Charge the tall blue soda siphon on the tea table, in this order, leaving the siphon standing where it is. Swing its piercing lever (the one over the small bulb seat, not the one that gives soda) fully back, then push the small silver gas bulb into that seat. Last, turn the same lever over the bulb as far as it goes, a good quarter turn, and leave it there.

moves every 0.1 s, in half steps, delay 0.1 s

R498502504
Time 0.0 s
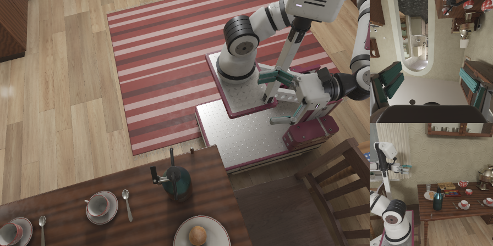C563 R537639337401508492509502400120e617620430

R500500504
R502500502498498498500
R506500498498496494500
R509498493497494492500
R511498491495494488500
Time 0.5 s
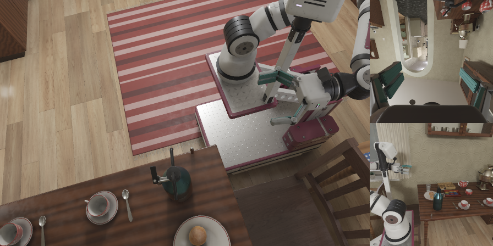C563 R537639336401510489511500401120e615618431

R515498487493492485500
R519496484493488483500e476468482
R524494480490486479500e469460484
R526492478490486475500
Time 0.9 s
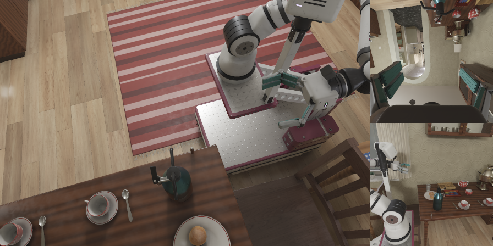C563 R541638333403520483516495401120e612612433

R530488475490484473500
R534486475489484469500e456454481
R538484473487484467500e448450480
R540480471487482463500
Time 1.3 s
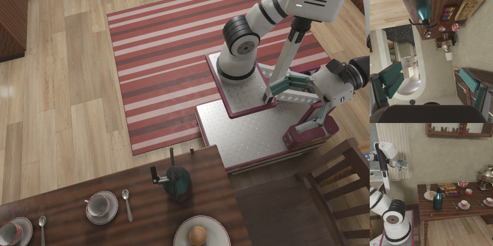C563 R549636326414540469526481405120e598598437

R540476473487482461500
R542472473487482459500
R544466472486482457500e427454472
R538460475486484455500
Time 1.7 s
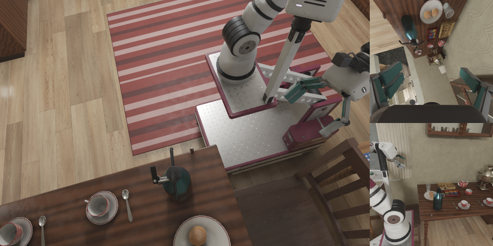C563 R557631320431557456529466411120e587590438

R520458476488488453500
R484460477488496451500
R428472478488512449500e420470452
R370490480489528445500
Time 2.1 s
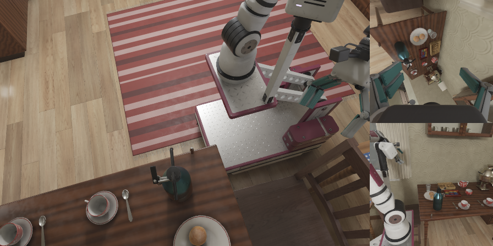C563 R561623312459573445521449416120e567580436

R336514487494538446500
R323534496496542448500e383482437
R326550502498544452500e371486438
R328568506500544452500
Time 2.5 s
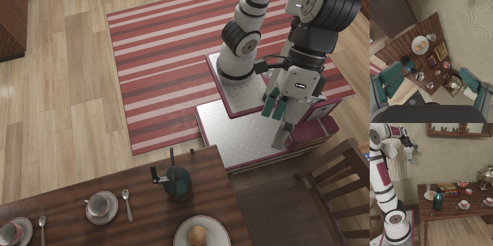C563 R529623306478583448477444421120e550576430

R342578511500544456500
R351588518503544460500e365510445
R361594521503542464500e375516446
R380596526505540467500e391522447
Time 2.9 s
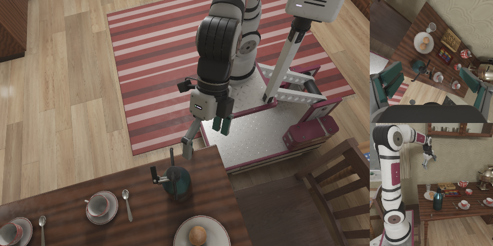C563 R490641306492589455430463439120e523576419

R390596533506540471500e406526449
R401596536506536475500e418528453
R413592537506534477500e426528452
R423586540506532479500e436528455
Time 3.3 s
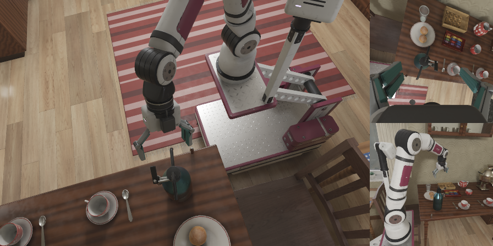C563 R469659311499592460411480458120e510579414

R435578539507528485500e446528458
R447568536507524487500e455526462
R459556533505520490500e465522465
R466546531503518494500
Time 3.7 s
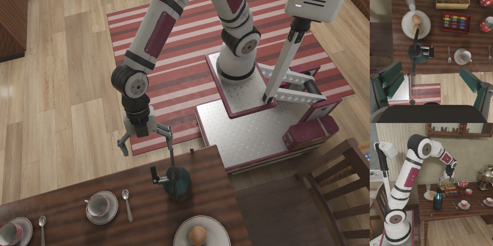C563 R453678319504594465402496480120e497585408

R476534524504512496500
R483522517504508498500
R493512511502504498500
hold
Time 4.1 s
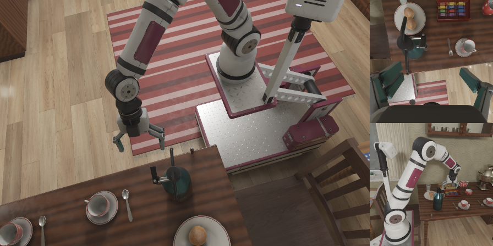C563 R448685323504594467401500488120e494586407

R500500504
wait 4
R502500506
R503500508
hold
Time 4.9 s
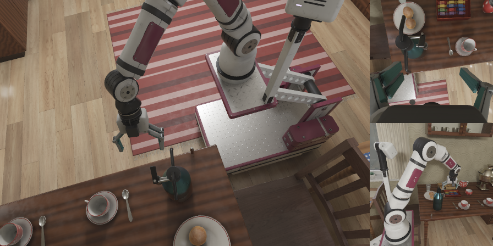C563 R448685323504594467401500488120e494586407

hold
R500514496500500500460
R499526490500500500460
R501532486500500500460
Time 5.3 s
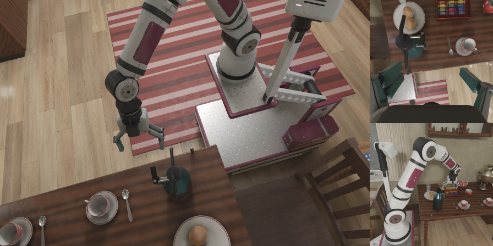C563 R448686323504594467401500488120e494587407

R501528484498500500460
R503524482498500500467
R502516480
R502506480
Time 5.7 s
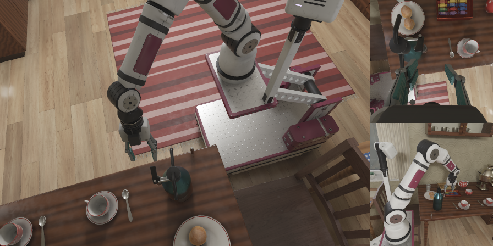C563 R448693318504594467401500488050e490590402

R504496480
R505488482
R502482478
R504484478
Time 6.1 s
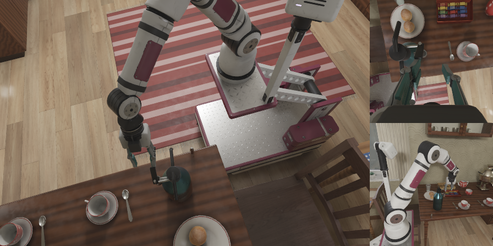C563 R449692313504594467401500488050e490591400

R504488478
R504492478
R504494476
R504498476
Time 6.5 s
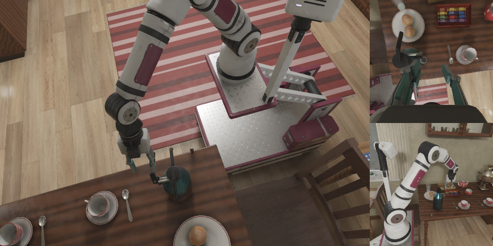C563 R449689308504594467401500488050e490592397

R504500480
R503502490
hold
hold
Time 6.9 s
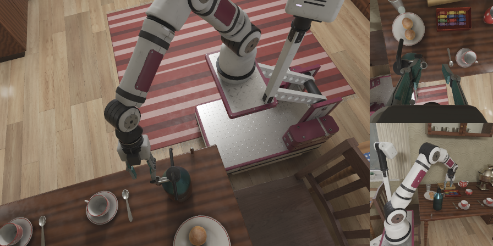C563 R450689303504594467401500488050e489593395

R489502517
R481502534
R497504556500504500500
R524504572500506500500
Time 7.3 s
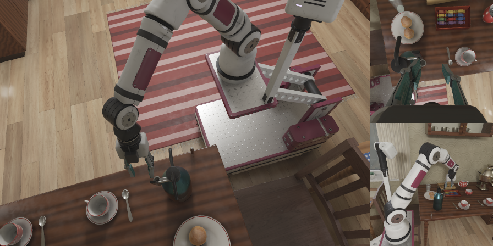C563 R447689307504594467401500488050e490592398

R545506583500506500500
R557512584500508500500
R565520583502508500500
R564528577502510498500
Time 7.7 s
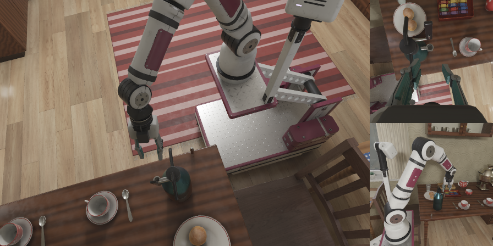C563 R456691322502594466400500493050e497585407

R562542569502516498500
R557558562502522498500
R554574552502528498500
R548582542502530498500
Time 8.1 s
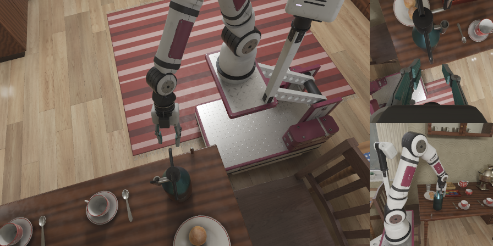C563 R471702338497595468400500509050e506581412

R545586536502530498500
R543588533502530500500
R543592531502530500500
R541588531502530500500
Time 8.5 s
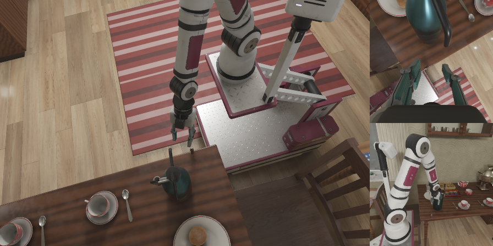C563 R480719344491595470404500529050e502584405

R536578529502528500500e481546411
R532568523500522500500e478548422
R522554520500516498500e486542431
R515536515500512498500e500530446
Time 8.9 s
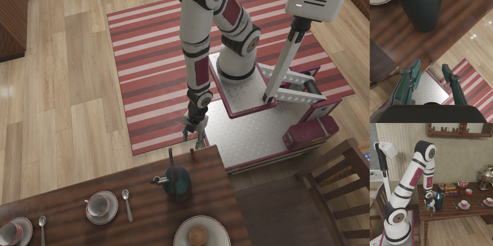C563 R488737350486595474413500549050e494594389

R509516509e509518463
R502506506e514508473
Re516504477
hold
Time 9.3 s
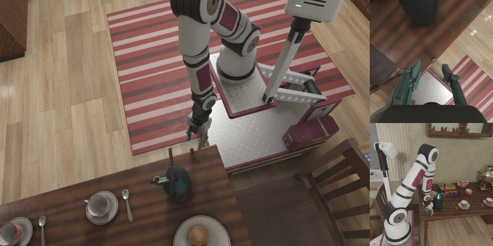C563 R490740351485595474415501553050e493596387

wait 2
R498502504
R498504504
R498504504
hold
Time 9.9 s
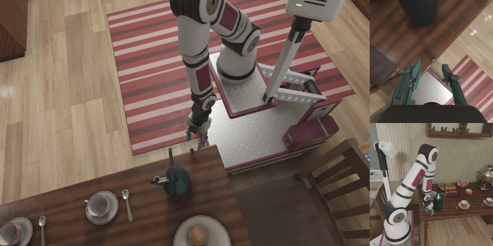C563 R490741351485595474415501553050e492596386

hold
R494520502500500502492
R490538503502500502486
R488548501
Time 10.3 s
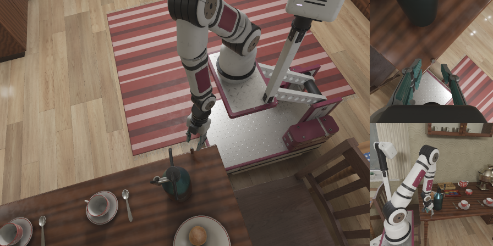C563 R489743351484595475415500553038e491597385

R492544501500500500496
R494540500
R496532500
R498520500
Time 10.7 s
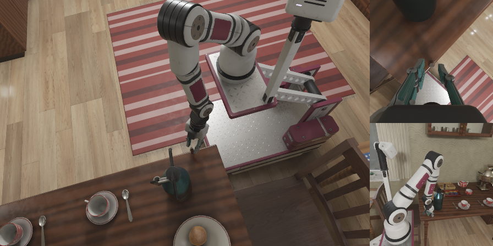C563 R487753350484596475415500553032e483608378

R500508502
hold
R500502504500500500497
hold
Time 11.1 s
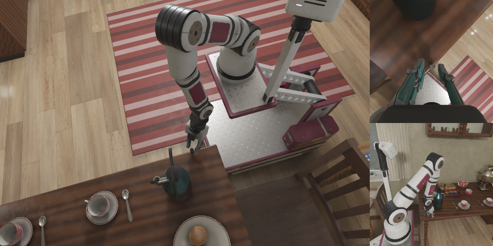C563 R487754350484596475415500553032e482609377

R498500504500500500471
hold
hold
R500502504
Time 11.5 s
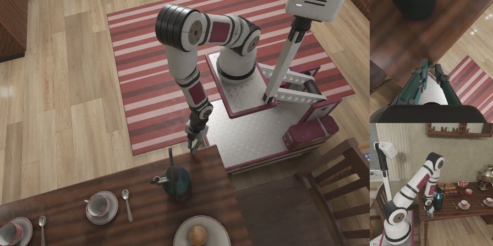C563 R487754350484596475415500553016e482609377

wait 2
R500484504
R498462502500498500500
R488442501500494500500
R474432500500490500500
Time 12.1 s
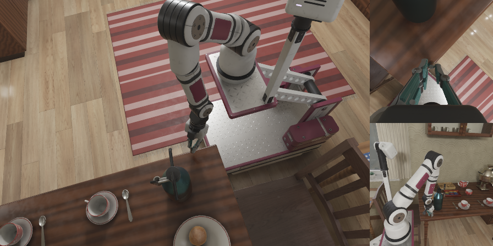C563 R487748349485596475414500551016e487601382

R454432498500480500500
R437438493500470500500
R427440490500464500500
R427440490500464500500
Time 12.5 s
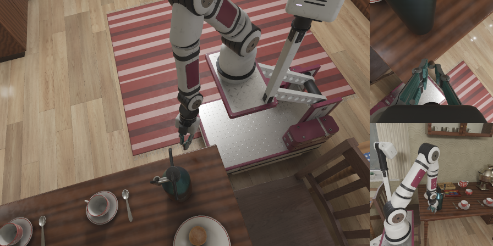C563 R476733347489596473407500536016e490591398

R431442486500464500500
R436442479500464500500
R443442469500464500500e494502504
R453442460498466500500e495506490
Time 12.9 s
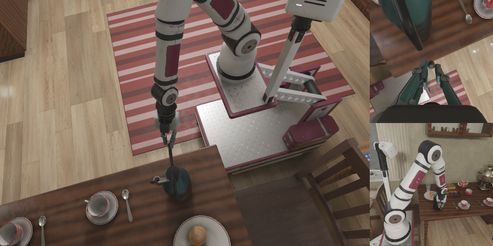C563 R461720342497596471400500508016e487590408

R462442447498466500500e492512479
R467442438500466500500e488516471
R474442430500464500500
R482442425500466500500
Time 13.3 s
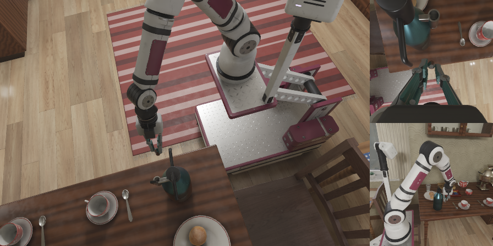C563 R454708331504596471401500485016e486591408

R484442421498466502500
R488446425498466502500
R501460436500474500500
R518476450500484500500
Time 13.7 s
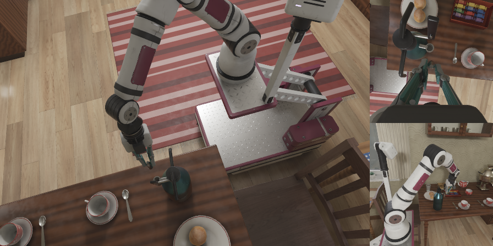C563 R450695312512596474410500457016e481597400

R530492469498492500500
R529502486
R520504496
hold
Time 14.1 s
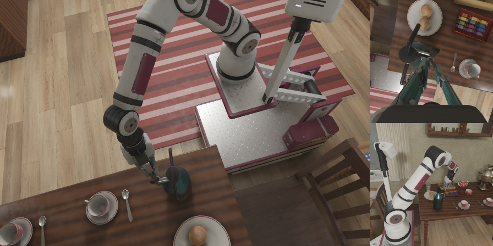C563 R455693306514596474412500452016e482597397

hold
hold
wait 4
R500512504
R500526504498498500500
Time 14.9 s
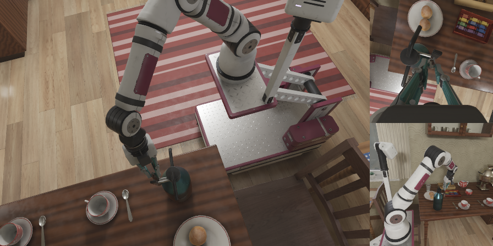C563 R456693306514596474412500452016e482597397

R500530504
R500524504
R500520504
R500518502
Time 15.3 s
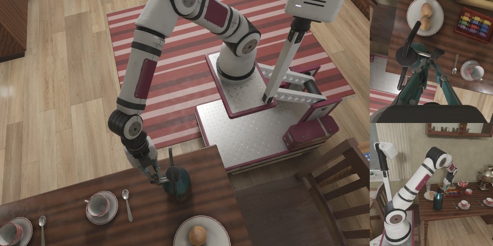C563 R456699306514595474412500452016e480599396

R500516504
R500516506
R500510506
hold
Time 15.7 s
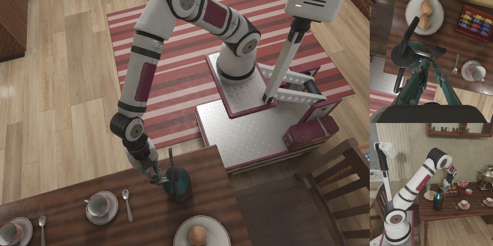C563 R455702306514595473412499452016e479600396

hold
R502504504502500498511
R502500504
R502500504500500500500
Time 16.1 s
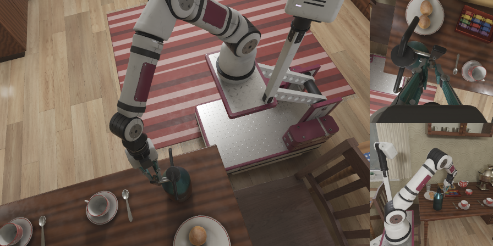C563 R455702306515595474412500452021e478600396

R500494504
R500478506
R500462506500500500492
R498458506506500503500
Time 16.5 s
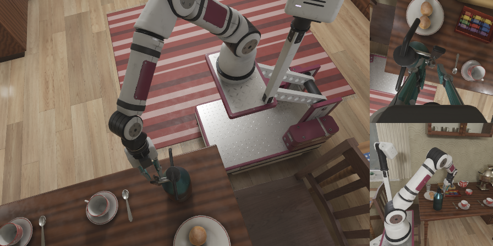C563 R455698306514595474412500452026e480598397

R496462504515500507482
R496476502523500510500
R496490502525500514491
R498500502521500512500
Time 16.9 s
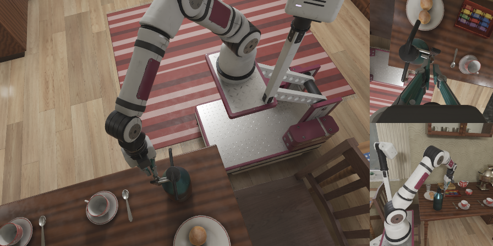C563 R454692306507599488412500452000e485598391

R498502504515500509500
R498508504508500505500
R500512502
R500512504
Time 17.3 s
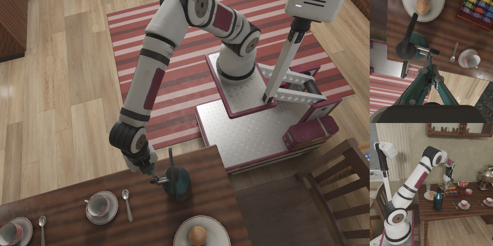C563 R454694306503600495412500452000e486599387

hold
hold
hold
R500504504
R500514504
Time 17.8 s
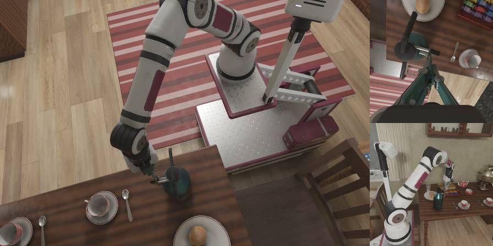C563 R454695306502600495412500452000e486599387

R502522504
R502524504
R502532506
R503540508
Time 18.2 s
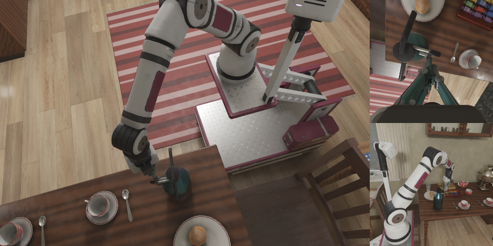C563 R454696306502600494412499452000e486600387

R503546508
R503546508
R504536506
R506534505
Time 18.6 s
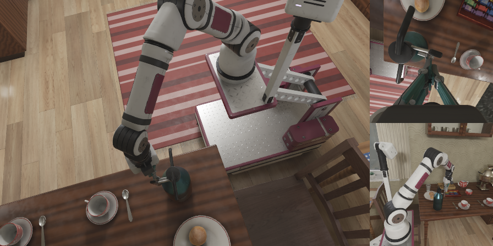C563 R453700306502600494412499452000e485601386

R506536505
R506534505
R506538505
R507542507
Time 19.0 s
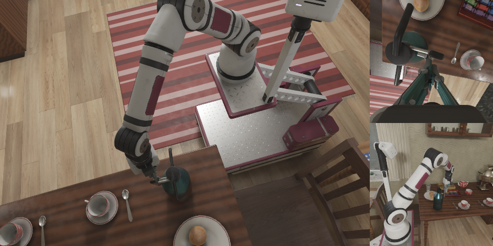C563 R453702306502600493412499452000e484601386

R509546507
R509550507
hold
hold
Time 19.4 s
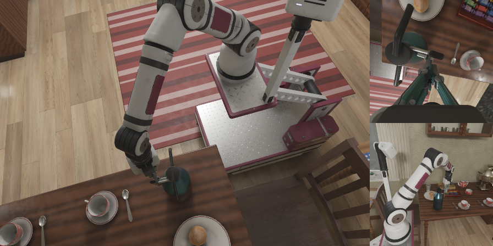C563 R453702306502600492412498452000e484601386

hold
hold
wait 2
R507536507
R505520508
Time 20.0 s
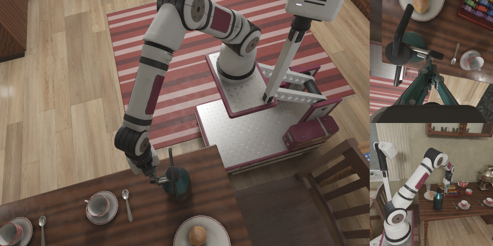C563 R453702306502600492412498452000e484601386

R504504506
R502484506504500500500
R502462506498506498500
R501444508490512497500
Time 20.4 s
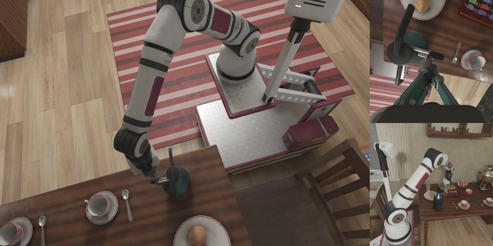C563 R454699306503600494412500453000e485600387

R503436508486518495500
R504426504482522495500
R505432490481522493500
R508444473481522493500
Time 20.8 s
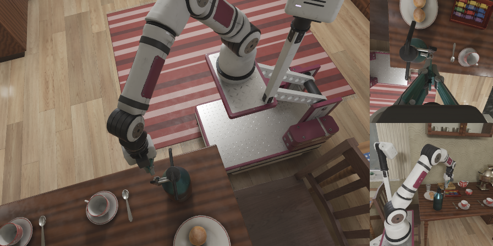C563 R454687307504599484407498464000e488594394

R512470449483520493500
R517490432486518495500
R515508433488514495500
R511510443490512497500
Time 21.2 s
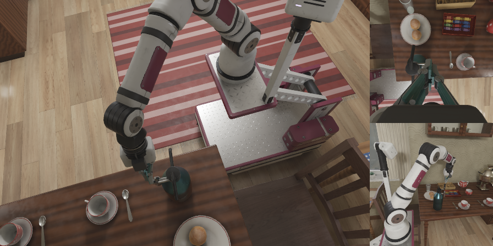C563 R457679294506595471402500480000e489595391

R506518469494508498500
R505526490
R500518504
R500506504
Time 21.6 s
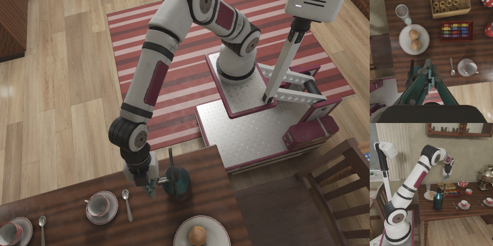C563 R458683288505594468401500485000e488597388

hold
hold
R499514510
R497524516
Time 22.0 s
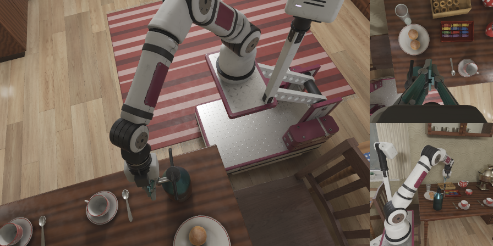C563 R458685288505594467401500485000e488598388

R496514526500498500500
R497498534
R497494538
R495500539
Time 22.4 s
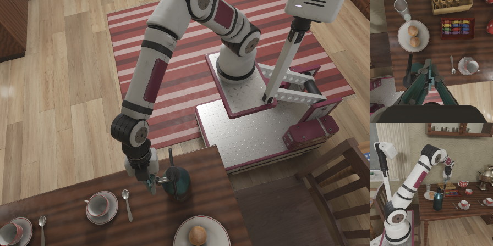C563 R457686294505594467401500484000e488595392

R495506539
R495510539
R497516534
R497520532
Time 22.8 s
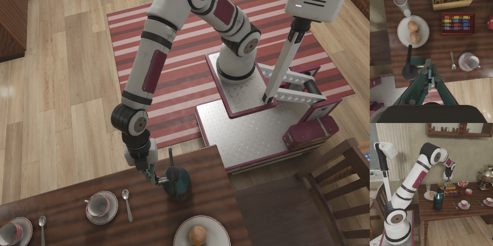C563 R456688301505594467401500484000e488593397

R498524528
R498528526
R497526518
R499522512
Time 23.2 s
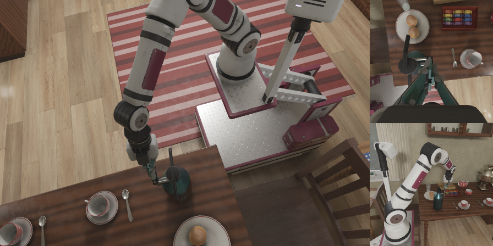C563 R455693305505594467401500484000e487593398

R501518508
R500516506
R500510506
hold
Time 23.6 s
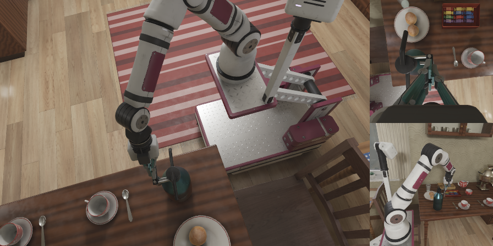C563 R455696306505594467401500484000e486594398

hold
R500488506500500500510
R501470510500500500526
R502452520
R503448532500500500538
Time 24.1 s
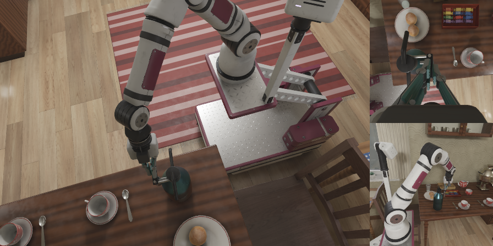C563 R455692307505594467401500484024e488591401

R508446550
R511448565500500500534
R512456569
R511462563500500500518
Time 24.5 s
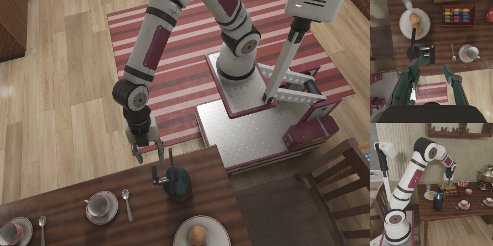C563 R456681316505594467401500484062e495586408

R510472549
R507482536
R501494518
R501498510
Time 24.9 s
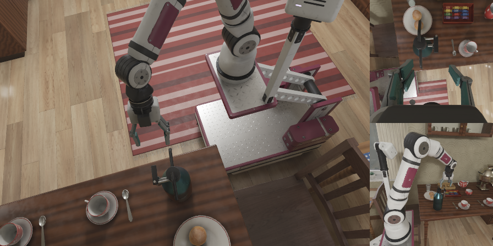C563 R458675326505594467401499484080e503581415

hold
hold
hold
hold
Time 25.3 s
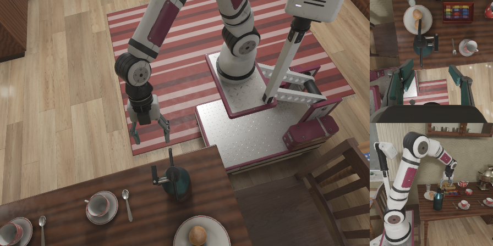C563 R458675327505594467401500484080e503581416

hold
hold
hold
hold
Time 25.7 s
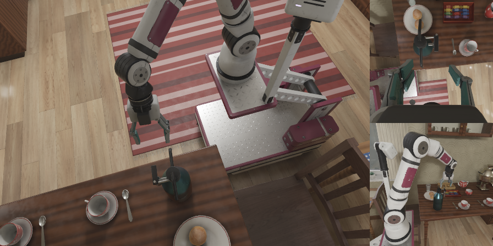C563 R458675327505594467401500484080e503581416

done
